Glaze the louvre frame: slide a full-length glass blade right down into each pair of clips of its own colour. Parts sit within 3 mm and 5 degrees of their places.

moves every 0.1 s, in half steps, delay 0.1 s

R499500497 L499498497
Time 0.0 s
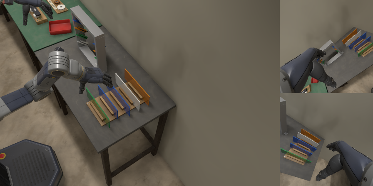C554 R464704404500600500587500550096t515488623i521606624m504606625r487607622l472604602e403714406 L394681479500600500413500450096t515512623i521394624m504394625r487393622l472396602e329679509

B501497502
B505489506
B510479511
L506500492 B515468517
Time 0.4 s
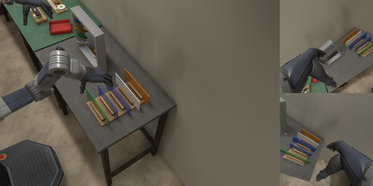C554 R465704405500600500586500551096t515488623i521606624m504606625r487607622l472604602e404714405 L394681479500600500414500449096t515512623i521394624m504394625r487393622l472396602e330679508

B519459522
B523452526
B526447529
B527444531
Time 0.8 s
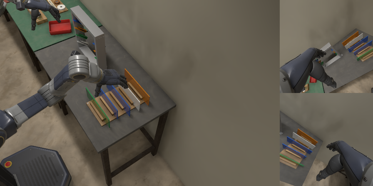C554 R482704403500600500582500557096t515488623i521606624m504606625r487607622l472604602e419714400 L406681472500600500418500443096t515512623i521394624m504394625r487393622l472396602e338679498

B528443532
R497498498 B528443532
B527445531
B524449528
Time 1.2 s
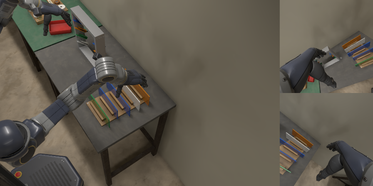C554 R502704404500600500576500565096t515488623i521606624m504606625r487607622l472604602e440714395 L420681465500600500424500435096t515512623i521394624m504394625r487393622l472396602e350680484

B521455524
B517463520
B513472516
B508482510
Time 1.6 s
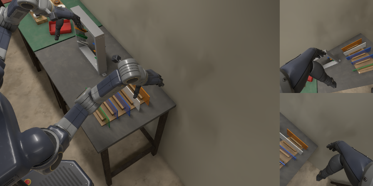C554 R518704405499600500571500570096t515488623i521606624m504606625r487607622l472604602e457714392 L432681460500600500429500430096t515512623i521394624m504394625r487393622l472396602e360680474

hold
hold
hold
hold
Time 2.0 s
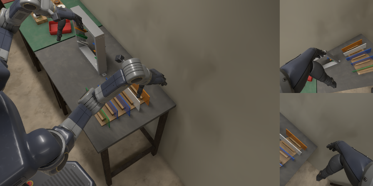C554 R520704405500600500570500571096t515488623i521606624m504606625r487607622l472604602e461714391 L433681460500600500429500429096t515512623i521394624m504394625r487393622l472396602e363680471

hold
hold
R502500497
hold
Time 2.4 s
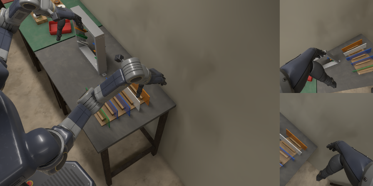C554 R520704406500600500571500571096t515488623i521606624m504606625r487607622l472604602e461714391 L433681460500600500429500429096t515512623i521394624m504394625r487393622l472396602e363680472

hold
hold
R515500481 L515518496500502500500t500497501i500503501m500503500r500503500l500502501e502506501
R535500463e517482500 L534538497t500489501i500511501m500512500r500512500l500509504e501508503
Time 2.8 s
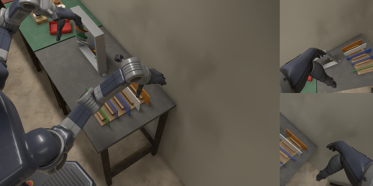C554 R520704405500600500570500571096t515488623i521606624m504606625r487607622l472604602e461714391 L433681460500600500429500429096t515512623i521394624m504394625r487393622l472396602e363680472

R553500449e517462504 L551558496501504498500t500488501i500511501m500512500r500512500e493502500
R563498437e519448504 L561572496502508497500t500488500i500511500m500512500r500512500e487494498
R568498430e526438501 L564578496502510497500t500489500i500511500m500512500r500512500l501508503e506510502
R568498430e529434496 L564582496502510497500t500488500i500511500m500512500r500512500l501515503e528536505
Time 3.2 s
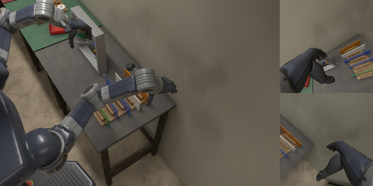C554 R532704394499600500570500571096t515488623i521606624m504606625r487607622l472604602e465707392 L445695460501600501426501432074t515497624i521409626m504409625r488408622l472405606e361680472

R567500432e531432490 L566584497502510497500t500487500i500511500m500512500r500512500l500519502e535548505
R560500437e535442485 L566584497502510497500t500489500i500511500m500512500r500512500l500514501e535544502
R546498451 L564582496502510497500t500490500i500512500m500512500r500512500l500512500
R531498466 L564582496502512497500t500491500i500512500m500511500r500511500l500505500
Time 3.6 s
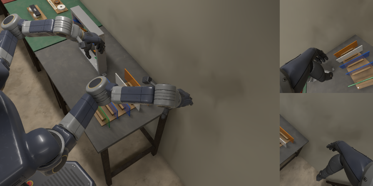C554 R546704380499600500570500571096t515488623i521606624m504606625r487607622l472604602e472692389 L460714459502600502421503438044t515483625i521424626m504425625r488424622l472425609e368688472

R515498481 L566582497502512497500t500491500i500506500m500505500r500505500l500504500
R502498494 L564584498502510497500t500497500i500504500m500503500r500503500l500502500e533546494
L562584499503510495500e533542491
L562584499503510495500t500496499i500504499m500503499e535544488
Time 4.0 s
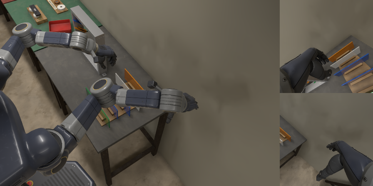C554 R549704377500600500570500571096t515488623i521606624m504606625r487607622l472604602e477691387 L474732459504600503416505445027t515475625i521433626m504433625r488432622l472431609e376698471

L563584497501510496500t500498500i500501500m500501500e540544484
L563584497502510497500
L562582499502508497500
L557578498502506497500
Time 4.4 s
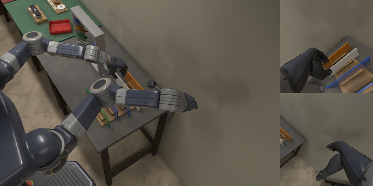C554 R549704377500600500571500571096t515488623i521606624m504606625r487607622l472604602e476691387 L488751458506600504413507452024t515473624i521434626m504434625r488433622l472431609e385707468

L544564499502506497500
L530546499e526516484
L514524500
hold
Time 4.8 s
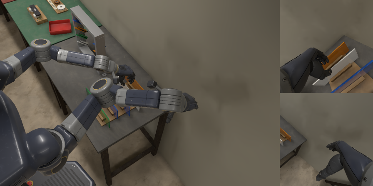C554 R549704377500600500571500571096t515488623i521606624m504606625r487607622l472604602e476691387 L497764458508600504411509455024t515473625i521434626m504434625r488433622l472431609e392714463

hold
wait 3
R497498498 L497496498
hold
hold
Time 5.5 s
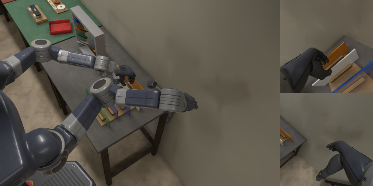C554 R549704377500600500570500571096t515488623i521606624m504606625r487607622l472604602e476691387 L498764458508600504411509455024t515473625i521434626m504434625r488433622l472431609e392714463

hold
L497516501
L499536502t500495500i500506500m500504500r500504500l500504500
L497548501m500505500r500505500l500505500
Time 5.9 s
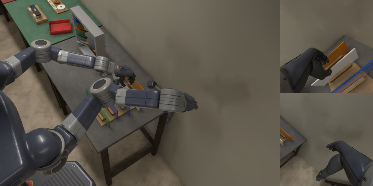C554 R549704377500600500571500571096t515488623i521606624m504606625r487607622l472604602e476691387 L497766458508600504411509455024t515473625i521434626m504434625r488433622l472431609e392714463

L498548499t500495500i500507500m500505500r500505500l500505500
L498544499t500495500m500505500r500505500l500505500
L499534497t500498499i500503499m500501499r500504500l500504500
L498518499t500493498i500505498m500502499r500503500e504502498
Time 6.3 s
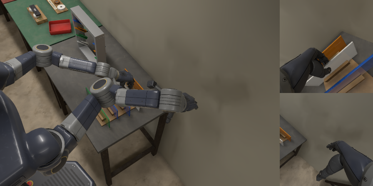C554 R549704377500600500570500571096t515488623i521606624m504606625r487607622l472604602e476691387 L498777459508600504411509455010t515466625i521442626m504441626r488440622l472438609e392720461

Lt500498500i500501500m500501500e502496501
Lt500494499i500502500m500502500
Lt501490497i500506498m500503499r500506500l500506500
Lt501488496i499508497m500503499
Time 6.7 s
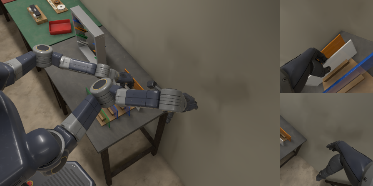C554 R549704377500600500571500571096t515488623i521606624m504606625r487607622l472604602e476691387 L498778459508600504411509455004t515462624i521444625m504442625r488442622l472440609e392720460

Li499508497m500503499r500505500l501505500
hold
L498498499i500508497r500502500
Lm500501500l500501500
Lt501489496i500509497
L498494499r500503499
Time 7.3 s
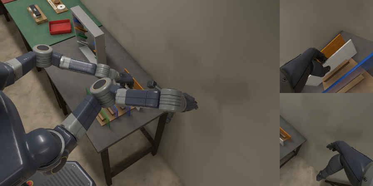C554 R549704377500600500570500571096t515488623i521606624m504606625r487607622l472604602e476691387 L498778459508600504411509455001t516461623i521445625m504445624r487448622l472447609e392720460

L498476499
L496454499
L487432501503502495500
L476420503506502492500e472472522
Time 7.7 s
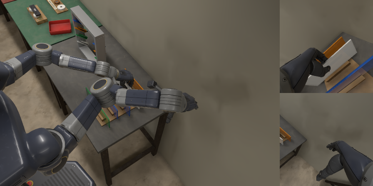C554 R549704377500600500570500571096t515488623i521606624m504606625r487607622l472604602e476691387 L497772459508600505411510455001t516461624i522445625m504445624r487449622l472447609e392719461

L455414508508500488500e449474528
L434418510510500485500e429482529
L418428509511500484500e410494525
L409442505513500482500e401502517
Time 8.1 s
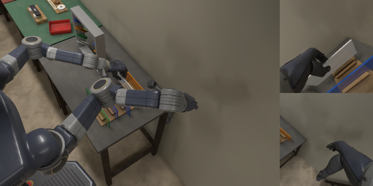C554 R549704377500600500570500571096t515488623i521606624m504606625r487607622l472604602e476691387 L487754461519598512412522457001t516461624i522445625m504445624r487449622l472447609e381714467

L401456507513500482500e389512506
L397468511514502480500e375526491
L398482521512502479500e365534474
L400490533513500477500e362534458
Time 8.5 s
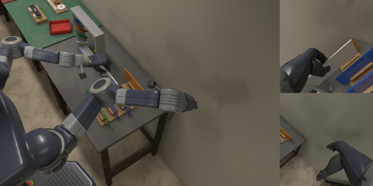C554 R549704377500600500570500571096t515488623i521606624m504606625r487607622l472604602e476691387 L466745464533592521417539460001t516461624i522445625m504446624r487449622l472447609e356717469

L402496544515500479500e366530441
L406500552515502479500e373526427
R499498497 L411502558515502479500e388520420
L414504564515500479500e409512420
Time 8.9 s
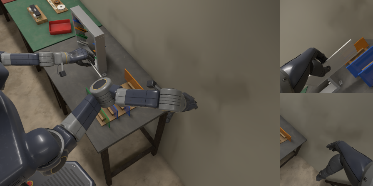C554 R549704377500600500570500571096t515488623i521606624m504606625r487607622l472604602e476691387 L446745475548582530425556466001t516461624i522445625m504446624r487449622l472447609e325724456

L419508568515500479500e429508427
L424510571515500479500e448506437
L429512575515500479500
L432514577514502480500
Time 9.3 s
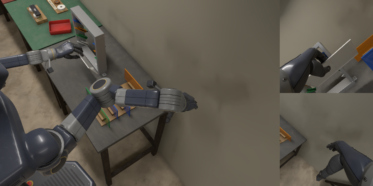C554 R549704377500600500571500571096t515488623i521606624m504606625r487607622l472604602e476691387 L429747492560570539435571473001t516461624i522445625m504446624r487449622l472447609e309727440

L438520579513502482500
L449524581511500484500
L469532576510500485500
L490540566508500488500t499489496m500501500r501503498l500501500
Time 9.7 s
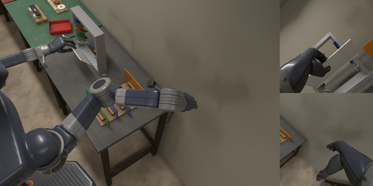C554 R549704377500600500570500571096t515488623i521606624m504606625r487607622l472604602e476691387 L417752511569557544445581480001t516461624i522445625m504446624r487449622l472447609e307730435

L508538545506500492500
L517528521
L513512506
hold
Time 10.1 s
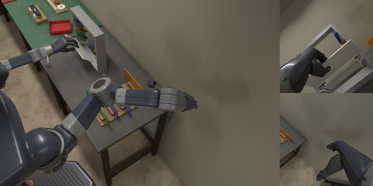C554 R549704377500600500570500571096t515488623i521606624m504606625r487607622l472604602e476691387 L419760520572553545449584483001t516462624i522445625m504446624r487449622l472448609e316736440

hold
hold
hold
hold
L501496496
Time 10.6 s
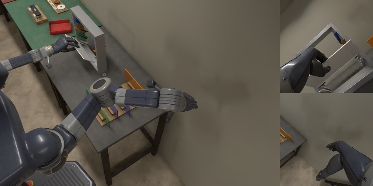C554 R549704377500600500570500571096t515488623i521606624m504606625r487607622l472604602e476691387 L419760520572553546449584483001t516462624i522445625m504446624r487449622l472448609e317737440

L502496494
L501496496
hold
hold
L508506503504500498500
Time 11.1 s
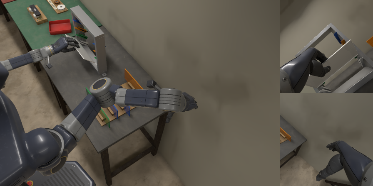C554 R549704377500600500571500571096t515488623i521606624m504606625r487607622l472604602e476691387 L419760520572553546449584483001t516462624i522445625m504446624r487449622l472448609e317737440

L515516506505498496500
L517522507
L514522507
L512520508
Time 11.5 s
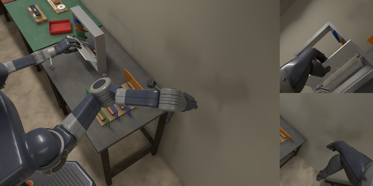C554 R549704377500600500571500571096t515488623i521606624m504606625r487607622l472604602e476691387 L422763521572551547451585484001t516462624i522445625m504446624r487449622l472448609e321740440

L514520507
L518520510
L523524513
L526530515
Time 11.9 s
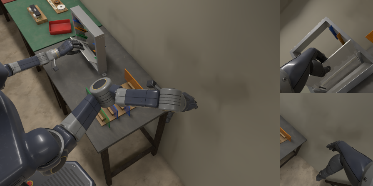C554 R549704377500600500570500571096t515488623i521606624m504606625r487607622l472604602e476691387 L425768524572551547451586484001t516462624i522445625m504446624r487449622l472448609e326742443

L527532517
L523526516
L518520513
L514516507
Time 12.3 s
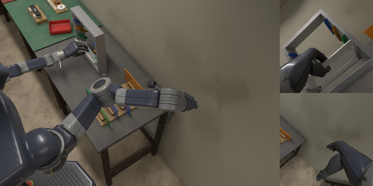C554 R549704377500600500571500571096t515488623i521606624m504606625r487607622l472604602e476691387 L431776528572551547451586484001t516462624i522445625m504446624r487449622l472448609e335744447

L509510504
L504502501
hold
hold
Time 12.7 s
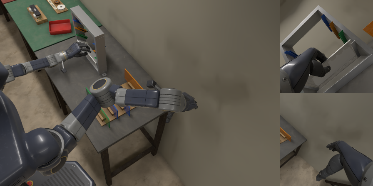C554 R549704377500600500570500571096t515488623i521606624m504606625r487607622l472604602e476691387 L433778530572550547451586484001t516461624i522445625m504446624r487449621l472448609e339745448

hold
L501500498t500494498i499505498r500501500
Lt500501500i500500501r500500501
Lt500502500i500498500m500498500r500498500l500498500
Lt500503500i500497500m500497500r500496500l500497500
L501500498t500503500i500496499m500495500r500496499l500495500
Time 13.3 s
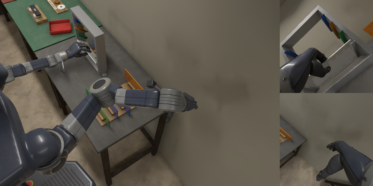C554 R549704377500600500570500571096t515488623i521606624m504606625r487607622l472604602e476691387 L433778530572550547451586484004t516464624i521444626m504446624r487449622l472448609e340745448

hold
hold
Li500498500m500498500r500493500l500494500
L491490492t500506500i500493500m500493501r500488500l501491500
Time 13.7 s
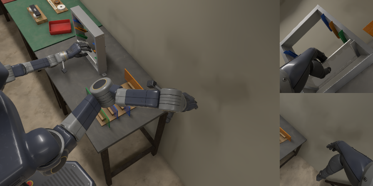C554 R549704377500600500571500571096t515488623i521606624m504606625r487607622l472604602e476691387 L434779530572550547451586484011t516466624i521441625m504441624r487445621l472443609e340745448

L480474484r500491500
L467458474r500495500l500493500
L461448465499500502500
L468444451497500505500e429478473
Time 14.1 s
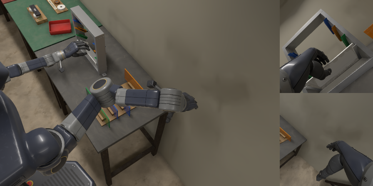C554 R549704377500600500570500571096t515488623i521606624m504606625r487607622l472604602e476691387 L430774527572550547451586484023t515472624i521434625m504434625r487434621l473433609e333744445

L486448432493500510500
L505456416490500515500
L519460406487502518500
L528462403486502520500
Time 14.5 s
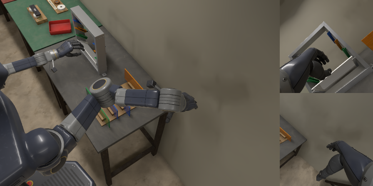C554 R549704377500600500570500571096t515488623i521606624m504606625r487607622l472604602e476691387 L426763513568558545445581479024t515472624i521434625m504434625r487434621l472431609e318740438

L533466403484500520500
L536472403484500523500
L537474404483500525500
L539476405482500526500
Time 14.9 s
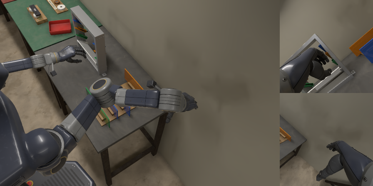C554 R549704377500600500571500571096t515488623i521606624m504606625r487607622l472604602e476691387 L432757492557573538433568471024t515472624i521434625m504434625r487434621l472431609e312733438

L539478405482500526500
L542480405482500526500
L542484405482500526500
L543488406483500525500e595484570
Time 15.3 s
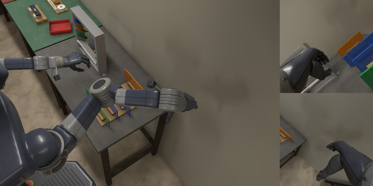C554 R549704377500600500570500571096t515488623i521606624m504606625r487607622l472604602e476691387 L440753471541587527421549463024t515472624i521434625m504434625r487434621l472431609e319726450

L545496407483500525500e611488565
L545502407484500523500e624494552
L545510407485498521500e630500537
L544520411486498520500e627504520
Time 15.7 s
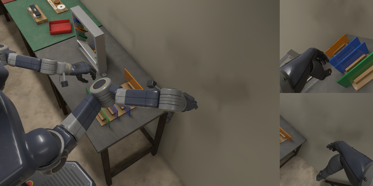C554 R549704377500600500571500571096t515488623i521606624m504606625r487607622l472604602e476691387 L449752450524596515414528458024t515472624i521434625m504434625r487434621l472431609e342724464

L541532416487500518500e614510504
L533540435490500515500
L518544459492500512500
L508534481
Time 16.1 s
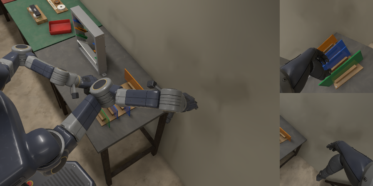C554 R549704377500600500571500571096t515488623i521606624m504606625r487607622l472604602e476691387 L457759432511599506411512455024t515472624i521434625m504434625r487434621l472431609e366726465

L500514493499502502500
hold
hold
hold
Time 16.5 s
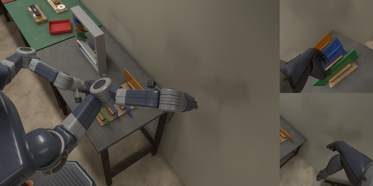C554 R549704377500600500570500571096t515488623i521606624m504606625r487607622l472604602e476691387 L458763429508600504411508456024t515472624i521434625m504434625r487434621l472431609e369728464

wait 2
L497500501
hold
L497500501
hold
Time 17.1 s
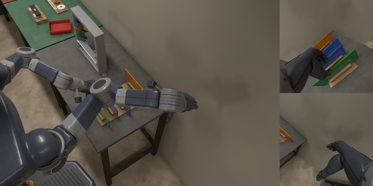C554 R549704377500600500570500571096t515488623i521606624m504606625r487607622l472604602e476691387 L458764430508600504411509456024t515472624i521434625m504434625r487434621l472431609e368728464

hold
L499518497
L499536497t500497500i500503500m500504500r500503500l500504500
L499546497i500509500m500505500r500504500l500505500e491516492
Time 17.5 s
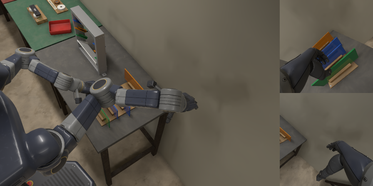C554 R549704377500600500571500571096t515488623i521606624m504606625r487607622l472604602e476691387 L458766430508600504411509456023t515472624i521434625m504434625r487434621l472431609e368729463

L498548499t499497500i500504500m500505500r500504500l500505500e490514493
L498544499t499497500i499504500m500505500r500504500l500506500e490516490
L498536499i500503500m500504500r500504500e491514492
L498520499t500497500i500503500r500504500
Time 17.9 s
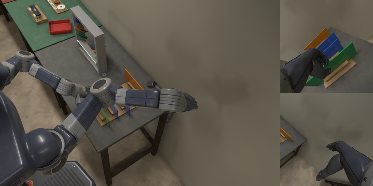C554 R549704377500600500571500571096t515488623i521606624m504606625r487607622l472604602e476691387 L458776430508600504411509456013t515468624i521440625m504441625r487439621l472438609e365733462

Lt500497501
Lt500497500
Li500502500m500502500r500506500l500506500
Lt501494498i499505499m500504499r500507500l500507500
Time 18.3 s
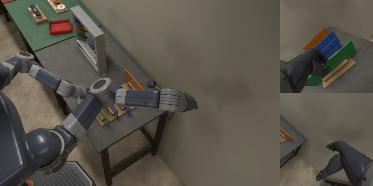C554 R549704377500600500571500571096t515488623i521606624m504606625r487607622l472604602e476691387 L458778430508600504411509456008t515465624i521442625m504443625r487442621l472440609e365734461

Lt500496500i500504500m500505500r500505500
Lt500502500i500501500m500504500
Lt500501500m500499500r500502500l500501500
Lt501494498i500503499m500499499
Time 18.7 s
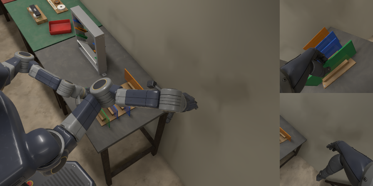C554 R549704377500600500570500571096t515488623i521606624m504606625r487607622l472604602e476691387 L458778430508600504411509456004t515465624i521445625m504447625r487448621l472447609e365734461

Lt501488497i499505498m500501499
Lt501487496i499507497
Lr501503499
Lt501489496i500508497m500503499l501501500
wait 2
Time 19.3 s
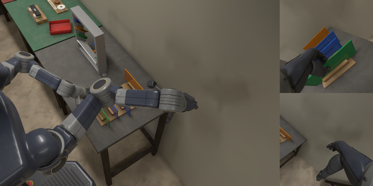C554 R549704377500600500570500571096t515488623i521606624m504606625r487607622l472604602e476691387 L458778430508600504411509456000t516462624i521445625m504447625r488450622l472448610e365734461

L498478499
L497456501
L489440512503500495500
L478432524507500490500e471472517
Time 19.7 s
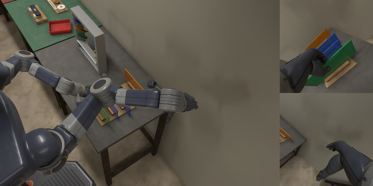C554 R549704377500600500571500571096t515488623i521606624m504606625r487607622l472604602e476691387 L458772430508600504411509456001t516462624i521445625m504447625r488450622l473448610e365732462

L464434545509500487500e440466517
L454440563511500484500e409470508
L447446573513500482500e388476493
L446452574514500480500e379476482
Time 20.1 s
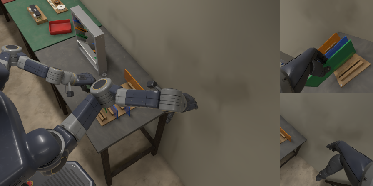C554 R549704377500600500570500571096t515488623i521606624m504606625r487607622l472604602e476691387 L450759442519597512413522457000t516462624i521445625m504448625r488451621l473448610e352726465

L446456574516500477500e377476466
L445458576517500475500
L444462578516500477500
L444464578517502475500
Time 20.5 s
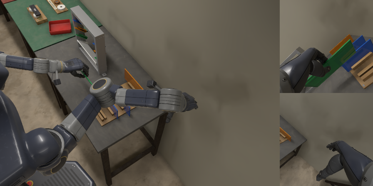C554 R549704377500600500570500571096t515488623i521606624m504606625r487607622l472604602e476691387 L439749460536591522418542461001t516462624i521445625m504448625r488451621l473448610e325722457

L445466579517502475500
L444468581517500475500
L446472582517500475500t499488496
L449476581517500475500
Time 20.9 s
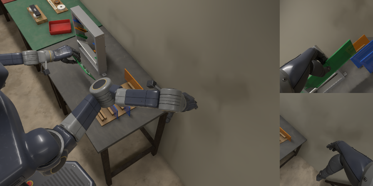C554 R549704377500600500570500571096t515488623i521606624m504606625r487607622l472604602e476691387 L428742479551579533427560468001t516462624i521445625m504448625r488451621l473448610e306717443

L454480585517502475500
L456486589516502477500
L461492592515500479500
L471500592515500479500
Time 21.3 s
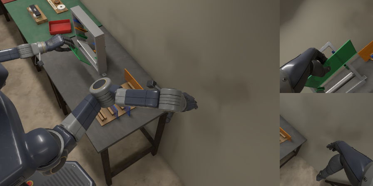C554 R549704377500600500570500571096t515488623i521606624m504606625r487607622l472604602e476691387 L418739499564565541439575476001t515462624i521445625m504448625r488451622l473448610e301716436

L487514581513500482500
L503524570509500487500e544548528
L514528546506500492500e542542524
L518524523
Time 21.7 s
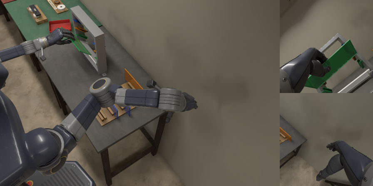C554 R549704377500600500570500571096t515488623i521606624m504606625r487607622l472604602e476691387 L417743517571554545448584482001t515462624i521445625m504448625r488451622l473448610e307724441

L511512505
hold
L501496496
hold
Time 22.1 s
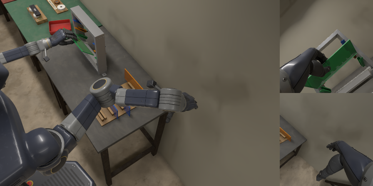C554 R549704377500600500571500571096t515488623i521606624m504606625r487607622l472604602e476691387 L419746519572553546449584483001t515462624i521445625m504448625r488451622l473448610e311727443

L502498497
L509504501503500502500
L517514507507500505500
L517520507505500503500
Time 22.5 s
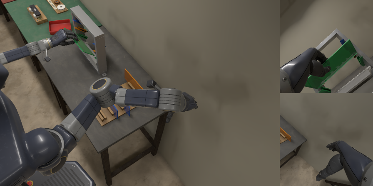C554 R549704377500600500571500571096t515488623i521606624m504606625r487607622l472604602e476691387 L420747520571553546448584484001t515462624i521445625m504448625r488451622l473448610e312728443

L515522506
L514520507
L514518507
L518520510
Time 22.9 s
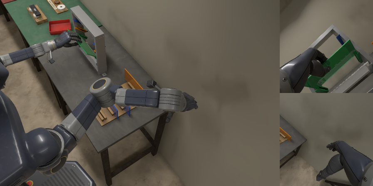C554 R549704377500600500570500571096t515488623i521606624m504606625r487607622l472604602e476691387 L424752522570553547447583485001t515462624i521445625m504448625r488450622l473448610e317731445

L523524513
L526530515
L525532517m501503498
L524526514
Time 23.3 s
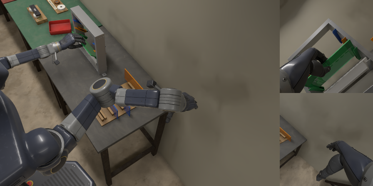C554 R549704377500600500571500571096t515488623i521606624m504606625r487607622l472604602e476691387 L429759526571553547447584485001t515462624i521445625m504448625r488450622l473448610e323734448

L519522511
L514514507
L509508504
L504502501
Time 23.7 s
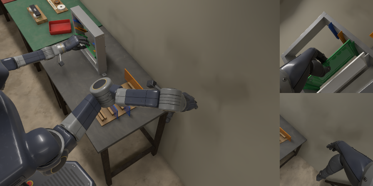C554 R549704377500600500570500571096t515488623i521606624m504606625r487607622l472604602e476691387 L433764529570553547447583485001t515462624i521445625m505448624r488450622l473448610e330737451

L501500498
hold
hold
Lt500494498i500504499m500501499r500501500
L501500498t500501500i500500501m500500501r500501500
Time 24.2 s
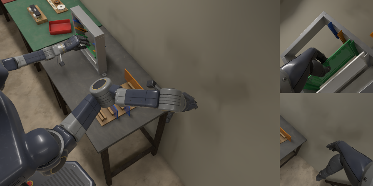C554 R549704377500600500570500571096t515488623i521606624m504606625r487607622l472604602e476691387 L433764529570553547447584485001t515462624i521445625m505448624r488451622l473448610e331737451

Lt500502500i500499500m500499500r500498500l500498500
Lt500502500i500497499m500497500r500496500l500497500
Lt500503500i500496500m500496500r500495500l500495500
Li500496500m500496500
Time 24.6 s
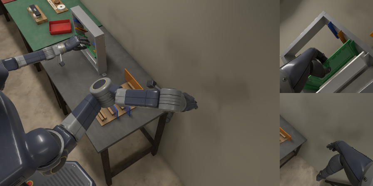C554 R549704377500600500571500571096t515488623i521606624m504606625r487607622l472604602e476691387 L434764529570553547447584485006t516465624i521443625m505445624r488448622l473446609e331737451

Lt500502500
Li500498500m500497500r500496500l500496500
Lm500497500r500493500l500494500
Lm500497501l500494500
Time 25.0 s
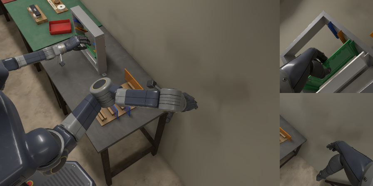C554 R549704377500600500571500571096t515488623i521606624m504606625r487607622l472604602e476691387 L434764529570553547447584485012t516467624i521440625m505441624r488443622l473441609e331737451

L493490493t499505500i500494500m499493501r500491500l500493500
L478472482l500493500
L466456472501500503500
L457444463498500503500
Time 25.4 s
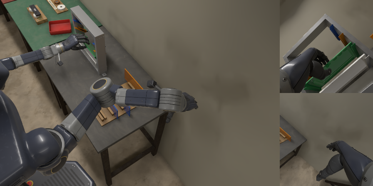C554 R549704377500600500570500571096t515488623i521606624m504606625r487607622l472604602e476691387 L431761527570553547447583485022t515472624i521434625m504435625r488434622l473432610e328736450

L468442448497500505500
L489446429494500508500
L514456413491500513500
L533468406489500516500
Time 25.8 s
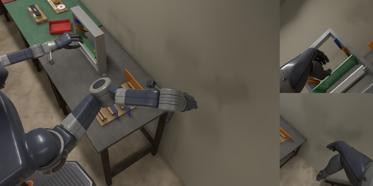C554 R549704377500600500570500571096t515488623i521606624m504606625r487607622l472604602e476691387 L425749514567558546443580482024t515472624i521434625m504434625r488433622l473431609e315730444

L546476405486500517500
L553482406486500517500
L560486410486500520500
L566490415486500520500
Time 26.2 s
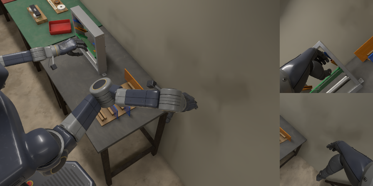C554 R549704377500600500571500571096t515488623i521606624m504606625r487607622l472604602e476691387 L435745494558571539433569474024t515472624i521434625m504434625r488433622l473431609e312727444

L575494423484500520500
L584496434484498520500
L593498450485498521500
L600502465484498523500
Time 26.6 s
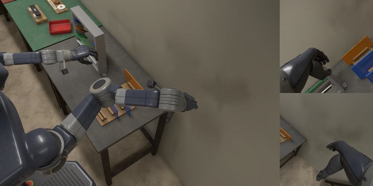C554 R549704377500600500571500571096t515488623i521606624m504606625r487607622l472604602e476691387 L452745478546584530423554466024t515472624i521434625m504434625r488433622l473431609e327726456

L605504475485498521500e638454561
L607506482485500521500
L607508486485500519500
L607512486485500519500
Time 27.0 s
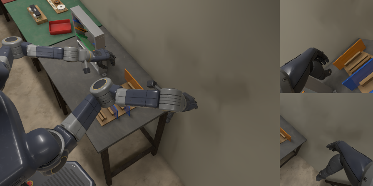C554 R549704377500600500571500571096t515488623i521606624m504606625r487607622l472604602e476691387 L475747473530593520415536460024t515472624i521434625m504434625r488433622l473431609e356717469

L606518488487498518500
L606524488489498516500e625472477
L598534488490500515500
L589544491491500513500
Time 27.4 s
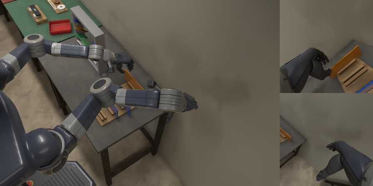C554 R549704377500600500571500571096t515488623i521606624m504606625r487607622l472604602e476691387 L498751469516598510412519456024t515472624i521434625m504434625r488433622l473431609e385710467

L568552493492500512500
L539552496494500508500
L514538500
L502518501
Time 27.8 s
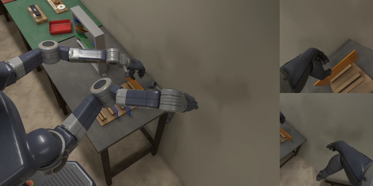C554 R549704376500600500571500571096t515488623i521606624m504606625r487607622l472604602e476691387 L511762467507600504411508456024t515472624i521434625m504434625r488433622l473431609e403711457

hold
hold
hold
hold
L496518502
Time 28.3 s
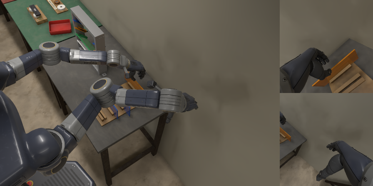C554 R549704377500600500571500571096t515488623i521606624m504606625r487607622l472604602e476691387 L511763467508600505411509456024t515472624i521434625m504434625r488433622l473431609e404712457

L494536501t500496500i500504500m500505500r500504500l500504500
L496546499i500505500r500505500l500505500e503514492
L496548499t500496500i500505500m500505500r500505500l500505500
L497544501t500497500i500505500m500505500r500505500l500506500
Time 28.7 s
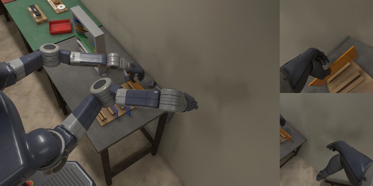C554 R549704377500600500571500571096t515488623i521606624m504606625r487607622l472604602e476691387 L511770468508600505411509456018t515470624i521437625m504438626r488436622l473434610e404714456

L498536499t500497500i500504500r500504500
L498518499500500500500t500497500r500503500
Lt501500500
Lt501495499i500503499m500502499
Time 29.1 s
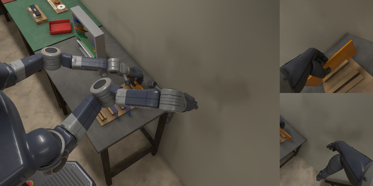C554 R549704377500600500570500571096t515488623i521606624m504606625r487607622l472604602e476691387 L511778468508600504411509456009t515466624i521442625m504442626r488441622l473440610e405718454

Lt500496500i500505500m500504500r500504500l500504500
Lm500505500r500505500l500506500
Lt499502500i500499500m500505500r500505500l500506500
Lt500497499i499502499m500500499r500505500l500505500
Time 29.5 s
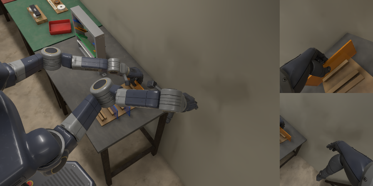C554 R549704377500600500571500571096t515488623i521606624m504606625r487607622l472604602e476691387 L511778468508600504411509456003t515463624i521445626m504446625r488445622l472444610e405718454

Lt501491497i499504498m500500499
Lt501486495i499508497m500501498
hold
Lm501503499r500503498
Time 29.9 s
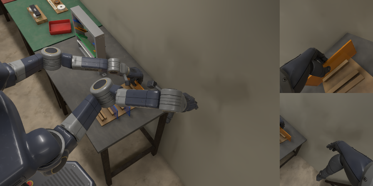C554 R549704377500600500571500571096t515488623i521606624m504606625r487607622l472604602e476691387 L511778468508600504411509456001t516462623i521445625m504447625r487449622l472448610e405718454

L497498498
hold
Lm500502499r501502499
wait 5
L497476498
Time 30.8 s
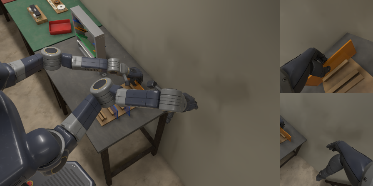C554 R549704377500600500571500571096t515488623i521606624m504606625r487607622l472604602e476691387 L511778468508600504411509456000t516461623i520445625m504447625r488450621l472449610e404718454

L494452498
L483432503503500495500
L467424506506500492500e459476535
L442424506508500488500e435478545
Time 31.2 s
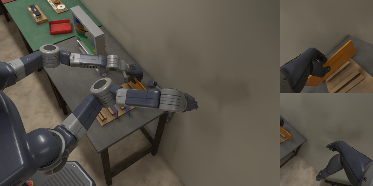C554 R549704377500600500570500571096t515488623i521606624m504606625r487607622l472604602e476691387 L510770468509599505411511456000t516462623i520445625m504447625r488450621l472449610e402715457

L422430500507500486500
L410440486509500484500
L405448476510500485500
L403458467511502484500e402520515
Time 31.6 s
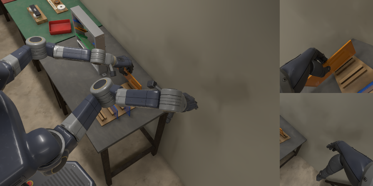C554 R549704377500600500570500571096t515488623i521606624m504606625r487607622l472604602e476691387 L495755469520597512413523457000t516462623i520445625m504447625r488450621l472449610e383713467

L403462464513502482500e401522507
L400466472513500482500e396528496
L397468487514500480500e387530485
L398470507514502480500e376528472
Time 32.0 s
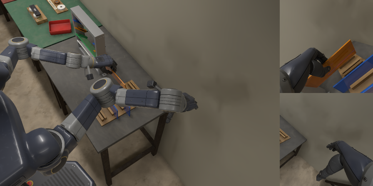C554 R549704377500600500570500571096t515488623i521606624m504606625r487607622l472604602e476691387 L474746463533592521417539460000t516462623i520445625m504447625r488450621l472449610e361718469

L402472525514502480500e370522459
L407474543514500480500e373514448
L414476554514500480500e381506440
L421476565514502480500e395496437
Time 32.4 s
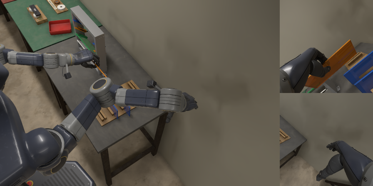C554 R549704377500600500570500571096t515488623i521606624m504606625r487607622l472604602e476691387 L453740469547583530424555465000t516462623i520445625m504447625r488450621l472449610e332724460

L427478571514502480500e413490440
L429480575514500480500e433488446
L432480577514500480500
L437480580513500482500
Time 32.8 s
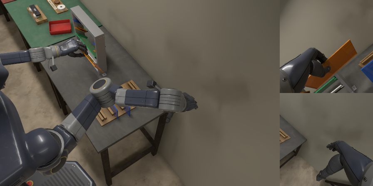C554 R549704377500600500570500571096t515488623i521606624m504606625r487607622l472604602e476691387 L437735485559571538434569472000t516462623i520445625m504447625r488450621l472449610e312722447

L439480582513500482500
L443482582511500484500
L446484582510500485500
L455486571509502487500
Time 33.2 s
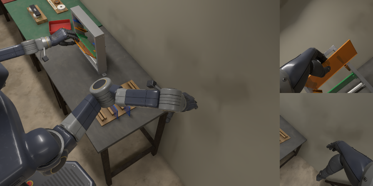C554 R549704377500600500570500571096t515488623i521606624m504606625r487607622l472604602e476691387 L424731504568560543443580479001t516462623i520445625m504447625r488450621l472449610e306720441

L469490559507500490500
L491500538503500495500t500489497i500509497m500501500r500501500
L506510519
L508508506
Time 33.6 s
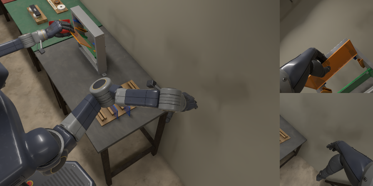C554 R549704377500600500570500571096t515488623i521606624m504606625r487607622l472604602e476691387 L418730518572553545449584483001t516462623i521445625m504447625r488450621l472449610e307719443

hold
hold
hold
hold
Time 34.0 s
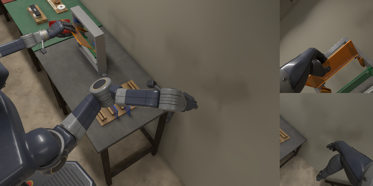C554 R549704377500600500571500571096t515488623i521606624m504606625r487607622l472604602e476691387 L419731519572553545449584483001t516462624i521446625m504447625r487449622l472448610e309720444

hold
L502496497
hold
L501496496
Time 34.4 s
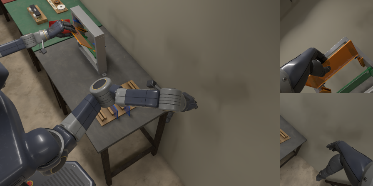C554 R549704377500600500571500571096t515488623i521606624m504606625r487607622l472604602e476691387 L419731519572553545449584483001t516462624i521446625m504447625r487449622l472448610e309720444

hold
hold
L507508500504498498500
L515518506506498495500
L517524507
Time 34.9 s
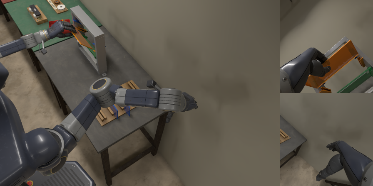C554 R549704377500600500570500571096t515488623i521606624m504606625r487607622l472604602e476691387 L420732520572552546450585483001t516462624i521446625m504447625r487449622l472448610e310722444

L514522507501498498500
L514520507
L514518507
L518520510
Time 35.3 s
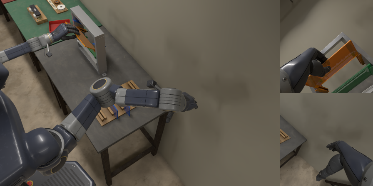C554 R549704377500600500570500571096t515488623i521606624m504606625r487607622l472604602e476691387 L423738522572550548452586484001t516462624i521446625m504447625r487449622l472448610e314728445

L523526513
L526530515
L527530517
L524528514
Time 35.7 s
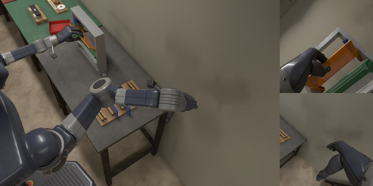C554 R549704377500600500571500571096t515488623i521606624m504606625r487607622l472604602e476691387 L428744526572550548452586484001t516462624i521446625m504447625r487449622l472448610e320732448

L519522511
L513514506
L509510504
hold
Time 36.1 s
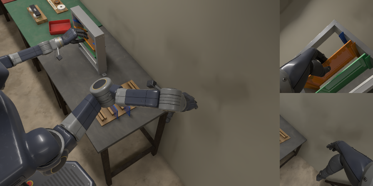C554 R549704377500600500571500571096t515488623i521606624m504606625r487607622l472604602e476691387 L433750529572550548452586484001t516462624i521446625m504447625r487449622l472448610e327735450

L501500498
hold
hold
Lt500491497i500506498m500500499r500502499
Lt500497499i500502499m500500499r500501500
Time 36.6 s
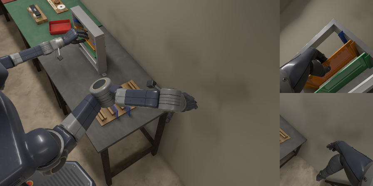C554 R549704377500600500570500571096t515488623i521606624m504606625r487607622l472604602e476691387 L433750529572550548452586484001t516462624i521445626m504446625r487449622l472448610e327735450

Lt500501500i500499500m500499500r500499500l500499500
Lt500502500i500498500m500498501r500498500l500498500
Lt500503500i500497500m500496501r500496500l500496500
Lt500504500i500496500m500495500r500495500l500495500
Lt500505500i500495500m500494500r500490500l500491500
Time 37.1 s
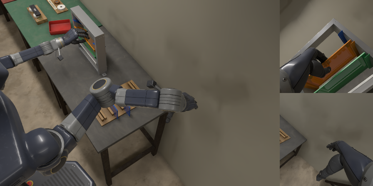C554 R549704377500600500571500571096t515488623i521606624m504606625r487607622l472604602e476691387 L434750529572550548452586484007t516465624i521443625m504443625r487446622l472445610e328735450

Lt499503500
Lt499500500r500495500l500494500
hold
L498496496t500503500i500496500m500496500r500496500l500494500
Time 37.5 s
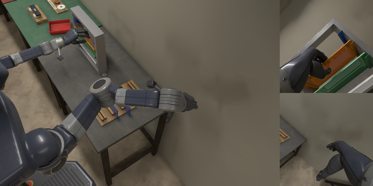C554 R549704377500600500571500571096t515488623i521606624m504606625r487607622l472604602e476691387 L434750529572550548452586484015t515468624i521438625m504438625r487438622l472437610e328735450

L486482488t500505500i500495500m500495500
L472464478
L461450468499500502500
L461444458498500503500
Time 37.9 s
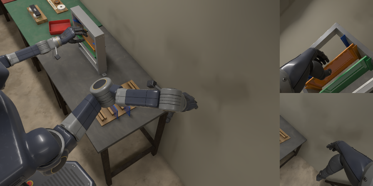C554 R549704377500600500570500571096t515488623i521606624m504606625r487607622l472604602e476691387 L429745526572550548452586484024t515473624i521434625m504434625r487434622l472431610e324734449

L477448442495500507500
L501458425492502512500
L524472412490502515500
L542484408489500516500
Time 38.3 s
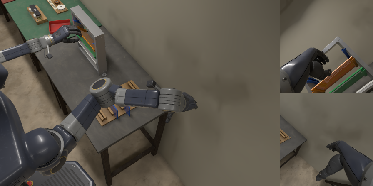C554 R549704377500600500571500571096t515488623i521606624m504606625r487607622l472604602e476691387 L426736513569557545446582480025t515473624i521433625m504433625r487434622l472431610e312726444

L551494409487500518500
L557502411485500519500
L560506413484500520500
L565510416484500523500
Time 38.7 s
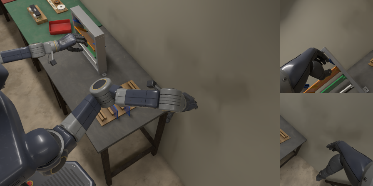C554 R549704377500600500571500571096t515488623i521606624m504606625r487607622l472604602e476691387 L437736493560570539435571472025t515473624i521433625m504433625r487434622l472431610e312722447

L570514424484500523500e572482565
L575518430485500521500e590482567
L578522433485500521500
L579524435484500523500
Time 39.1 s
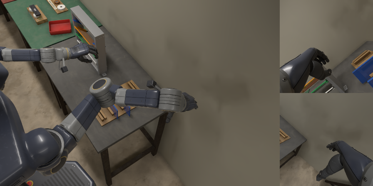C554 R549704377500600500571500571096t515488623i521606624m504606625r487607622l472604602e476691387 L452740476547583530424555465025t515473624i521433625m504433625r487434622l472431610e327719459

L578526437485500521500e620484544
L578532437484500520500e622486531
L577536439485500519500e621492515
L574542439487500518500e615500502
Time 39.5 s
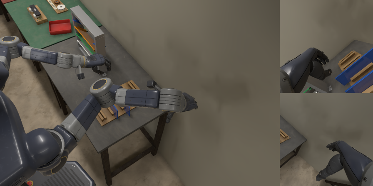C554 R549704377500600500571500571096t515488623i521606624m504606625r487607622l472604602e476691387 L469747462532593519417537459025t515473624i521433625m504433625r487434622l472431610e353716469

L567548442489500516500e602506493
L557554449491500513500e586514484
L538552466493500510500e557516484
L518546481495500507500e531516487
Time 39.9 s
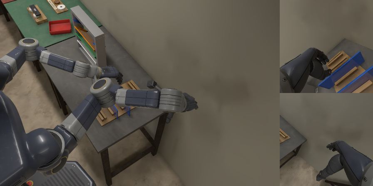C554 R549704377500600500571500571096t515488623i521606624m504606625r487607622l472604602e476691387 L483759450520597511413523456025t515473624i521433625m504433625r487434622l472431610e376717467

L506526492
hold
hold
hold
hold
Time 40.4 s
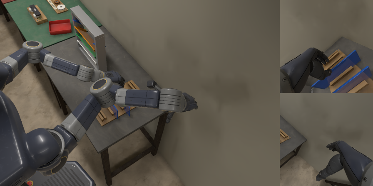C554 R549704377500600500571500571096t515488623i521606624m504606625r487607622l472604602e476691387 L484764448519598510413521456025t515473624i521433625m504433625r487434622l472431610e380720466

hold
L497498501
hold
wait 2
L498522499
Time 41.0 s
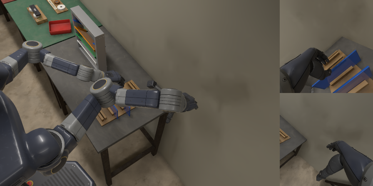C554 R549704377500600500570500571096t515488623i521606624m504606625r487607622l472604602e476691387 L484764449519598510413521456025t515473624i521433625m504433625r487434622l472431610e379720466

L498546499t500496500i500505500m500505500r500505500l500505500
L497552501t500495500r500506500l500506500
L497544501i500506500m500506500r500506499l500506499e497518493
L498526499t500496500i500506500m500505500r500504499l500505499
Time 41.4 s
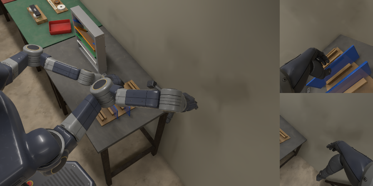C554 R549704377500600500571500571096t515488623i521606624m504606625r487607622l472604602e476691387 L484772449519598510413521456016t515469624i521438626m504438626r487439622l472436610e379724464

L498508499t500497500
Lt500496501
Lt500498499i499503499m500502499r500507500l501506500
Lt501493498i499505499m500504499r500508500l501507500
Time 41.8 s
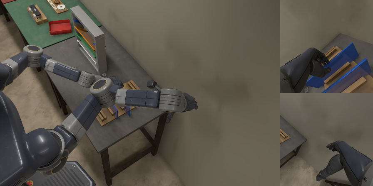C554 R549704377500600500571500571096t515488623i521606624m504606625r487607622l472604602e476691387 L484775449519598510413521456008t515465625i521443626m504442626r487442621l472441609e378725464

Lt500495500i500505500m500505500r500505500l500504500
Lt500502500i500499500r500502500l500502500
Lt500503500m500504500
Lt500495498i500504498m500500499r500503500l500503500
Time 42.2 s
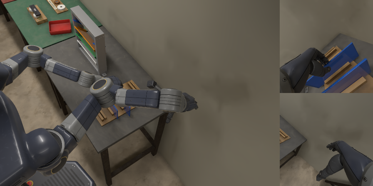C554 R549704377500600500571500571096t515488623i521606624m504606625r487607622l472604602e476691387 L484775449519598510413521456004t515464624i521444626m504447625r487448621l472446609e378725464

Lt501488497i500508498m500501499
Lt501485495i499509497m500502498
Lr501503499
Lt501487496m500503498
hold
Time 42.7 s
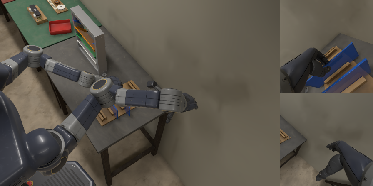C554 R549704377500600500571500571096t515488623i521606624m504606625r487607622l472604602e476691387 L484775449519598510413521456000t515462624i521446625m504448624r487450622l472449609e378725464

Li500508497
hold
L498496499
L498478499
L497454501
L488434506503500495500m500502499
L476422513506500492500e470470518
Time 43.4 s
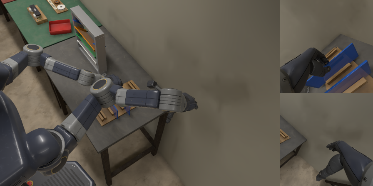C554 R549704377500600500571500571096t515488623i521606624m504606625r487607622l472604602e476691387 L484771449519598510413521456001t515462624i521446625m504448624r487450622l472449609e378723464

L459418525508502488500e447470520
L442420535510502485500e424476518
L433428541513500482500e409484512
L429432543513500482500t500487495m501501500e400488504
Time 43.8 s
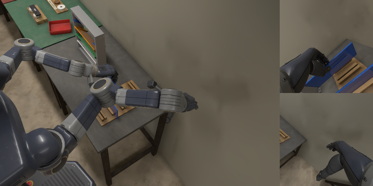C554 R549704377500600500570500571096t515488623i521606624m504606625r487607622l472604602e476691387 L474752456529594516415533459001t516462624i521446625m504448624r488451622l472449609e362717469

L426436544514502480500e394490492
L426438544515502479500e389494481
L423442544515502479500e390496470
L422442546515502479500e389496460
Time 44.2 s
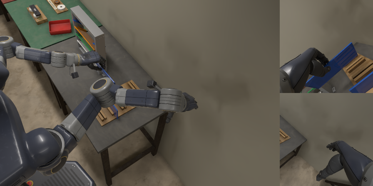C554 R549704377500600500570500571096t515488623i521606624m504606625r487607622l472604602e476691387 L461739465541588524420548463001t516462624i521446625m504447625r487451622l472449609e343716467

L422444546515502479500e394496449
L422446546516500477500e400494441
L422446546516500477500
L423448549516502477500
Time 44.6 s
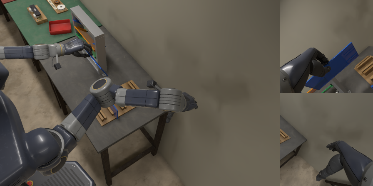C554 R549704377500600500570500571096t515488623i521606624m504606625r487607622l472604602e476691387 L445727476556576533430564470001t516462624i521446625m504447625r487451622l472449609e319715456

L424448550516502477500
L425450552515502479500
L427454556514502480500
L430460563514502480500
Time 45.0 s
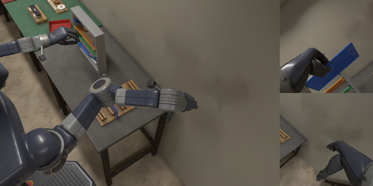C554 R549704377500600500570500571096t515488623i521606624m504606625r487607622l472604602e476691387 L428716488568562540441578479001t516462624i521446625m504447625r487451622l472449609e303711442

L438470572514502480500
L450482580513500482500
L472504583511500484500
L495522574509502487500
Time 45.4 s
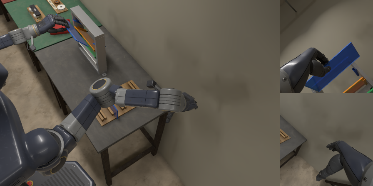C554 R549704377500600500571500571096t515488623i521606624m504606625r487607622l472604602e476691387 L415709505576548545453587488001t516462624i521446625m504447625r487451622l472449609e299708438

L512530550506500492500
L517526524
L511512505501500498500i499510497m500501500r501503498
hold
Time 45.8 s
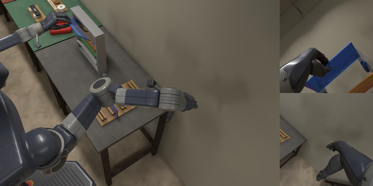C554 R549704377500600500570500571096t515488623i521606624m504606625r487607622l472604602e476691387 L416715518579541547458590491001t516462624i521446625m504447625r487450622l472449609e306716443

hold
hold
hold
hold
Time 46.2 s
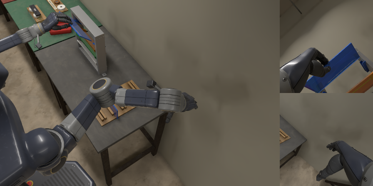C554 R549704377500600500571500571096t515488623i521606624m504606625r487607622l472604602e476691387 L417715518579540546458591492001t516463624i520446626m504447625r488451621l472449609e306716444

L503496495i500510496r500502499
hold
hold
hold
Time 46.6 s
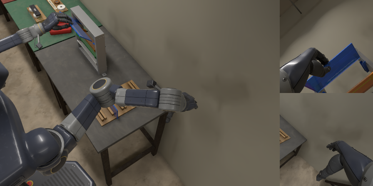C554 R549704377500600500570500571096t515488623i521606624m504606625r487607622l472604602e476691387 L417715518579541546458591491001t516463624i521446626m504447625r488450622l472449609e307717444

L506506502501500498500
L514514507502498497500
L516520509
L513522509
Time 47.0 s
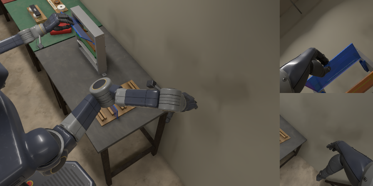C554 R549704377500600500571500571096t515488623i521606624m504606625r487607622l472604602e476691387 L419718519579539547460591492001t516463624i521446626m504447625r487450622l472449609e310721445

L514520507
L514520507
L517520507m499500500
L518520510
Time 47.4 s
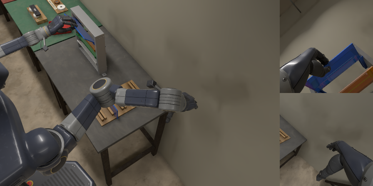C554 R549704377500600500570500571096t515488623i521606624m504606625r487607622l472604602e476691387 L422722522579539547460591492001t516463624i521446626m504447625r487450622l472449609e312723447

L516518509503500495500
L514518507507500490500m501502498
L514518507508500491500
L514518507507500493500
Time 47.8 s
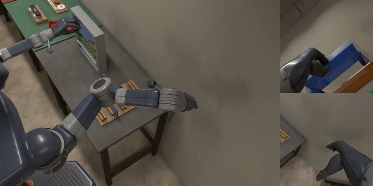C554 R549704377500600500571500571096t515488623i521606624m504606625r487607622l472604602e476691387 L426727524580535548463593494001t516463624i521446626m504447625r487450622l472449609e318729448

L516518509
L518518510
L517516507m500501500
L514512505
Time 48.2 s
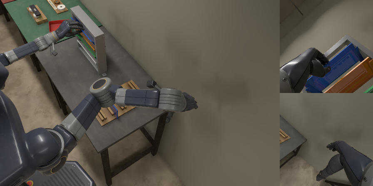C554 R549704377500600500570500571096t515488623i521606624m504606625r487607622l472604602e476691387 L430732527581532549466594496002t516463624i521446626m505447624r487450622l472449609e324733449

L506506502
hold
hold
hold
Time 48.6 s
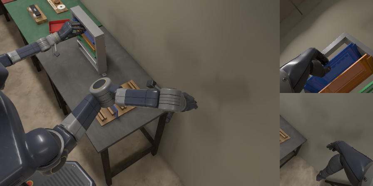C554 R549704377500600500570500571096t515488623i521606624m504606625r487607622l472604602e476691387 L431734528581531549466594497001t516463624i521446626m505447625r487450622l472449609e326734450

L501500498498498496500t500490497i499508497r500502499
L499500497497494493500t500497499i500503499m500501500r500501500
L501500496498492489500t500501500i500499500m500499500r500499500l500499500
L501500496498490489500t500502500i500498500m500498500r500498500l500498500
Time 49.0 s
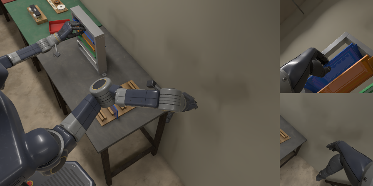C554 R549704377500600500571500571096t515488623i521606624m504606625r487607622l472604602e476691387 L431734528581529551469595494003t516464624i521445626m504447625r487449622l472449609e326736449

L501500496497490491500t500503500i500497500m500496500r500496500
L499498494497492491500i500497500l500498500
L494492491t500502500r501499499l500498500
L488488489l500498500
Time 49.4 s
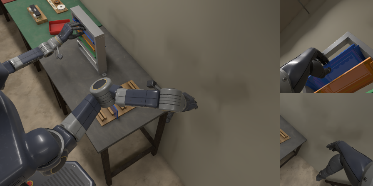C554 R549704377500600500571500571096t515488623i521606624m504606625r487607622l472604602e476691387 L431734527580525555477597490009t516467624i521442626m504443625r487445622l472446609e329742445

L480488484t500499500
L470488477t500501500i500494500m500495500r500495500l500494500
L455490466t500510500i500487500m500488500r500483500l500484500
L446492458t500519500i500484499m500483500r500479500l500477500
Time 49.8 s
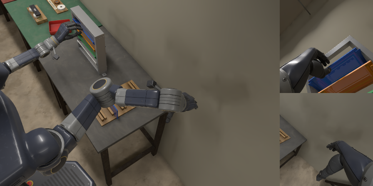C554 R549704377500600500571500571096t515488623i521606624m504606625r487607622l472604602e476691387 L426731524579525556477597490014t515468624i521438626m504440625r488442622l472441609e325743441

L443494456t500525500i500479500m500474500r500477500l500474500
L446494458t500526500i500474500m500472500r500476500l500478498
L458496466t500523500i500473499m500477501r500475500l500481495
L473498476t500516500m500481500r500482500l501488495
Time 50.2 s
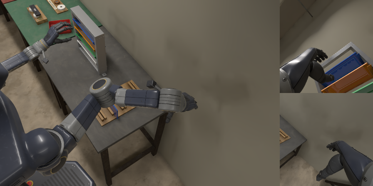C554 R549704377500600500570500571096t515488623i521606624m504606625r487607622l472604602e476691387 L413730514579525556477597490082t515502625i521404626m504405626r488406622l472406608e313742429

L486498488t500511498l500489495
Li500496499r500493499
hold
hold
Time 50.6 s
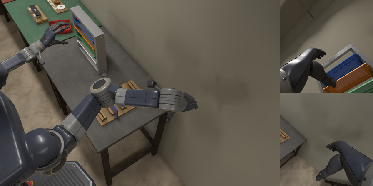C554 R549704377500600500571500571096t515488623i521606624m504606625r487607622l472604602e476691387 L411731513580525555477597490096t515512623i522395624m504394626r488395622l472398603e312741427

Lr500499500l500498499
hold
hold
L497498498
hold
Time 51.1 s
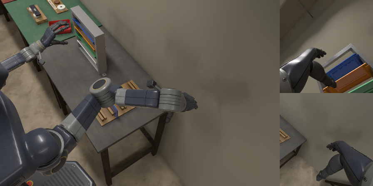C554 R549704377500600500571500571096t515488623i521606624m504606625r487607622l472604602e476691387 L411730513580525555477597490096t515512623i522394624m504394626r488393621l472396602e312741428

hold
hold
hold
hold
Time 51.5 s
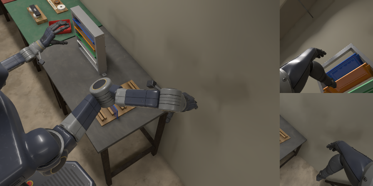C554 R549704377500600500570500571096t515488623i521606624m504606625r487607622l472604602e476691387 L410730513580525555477597490096t515512623i522394624m504394626r488393621l472395602e311741427

hold
hold
hold
hold
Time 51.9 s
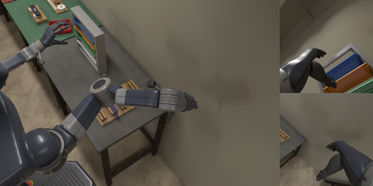C554 R549704377500600500570500571096t515488623i521606624m504606625r487607622l472604602e476691387 L410730513580525555477597490096t515512623i522394624m504394626r488393621l472395602e311741427

hold
hold
hold
hold
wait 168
done
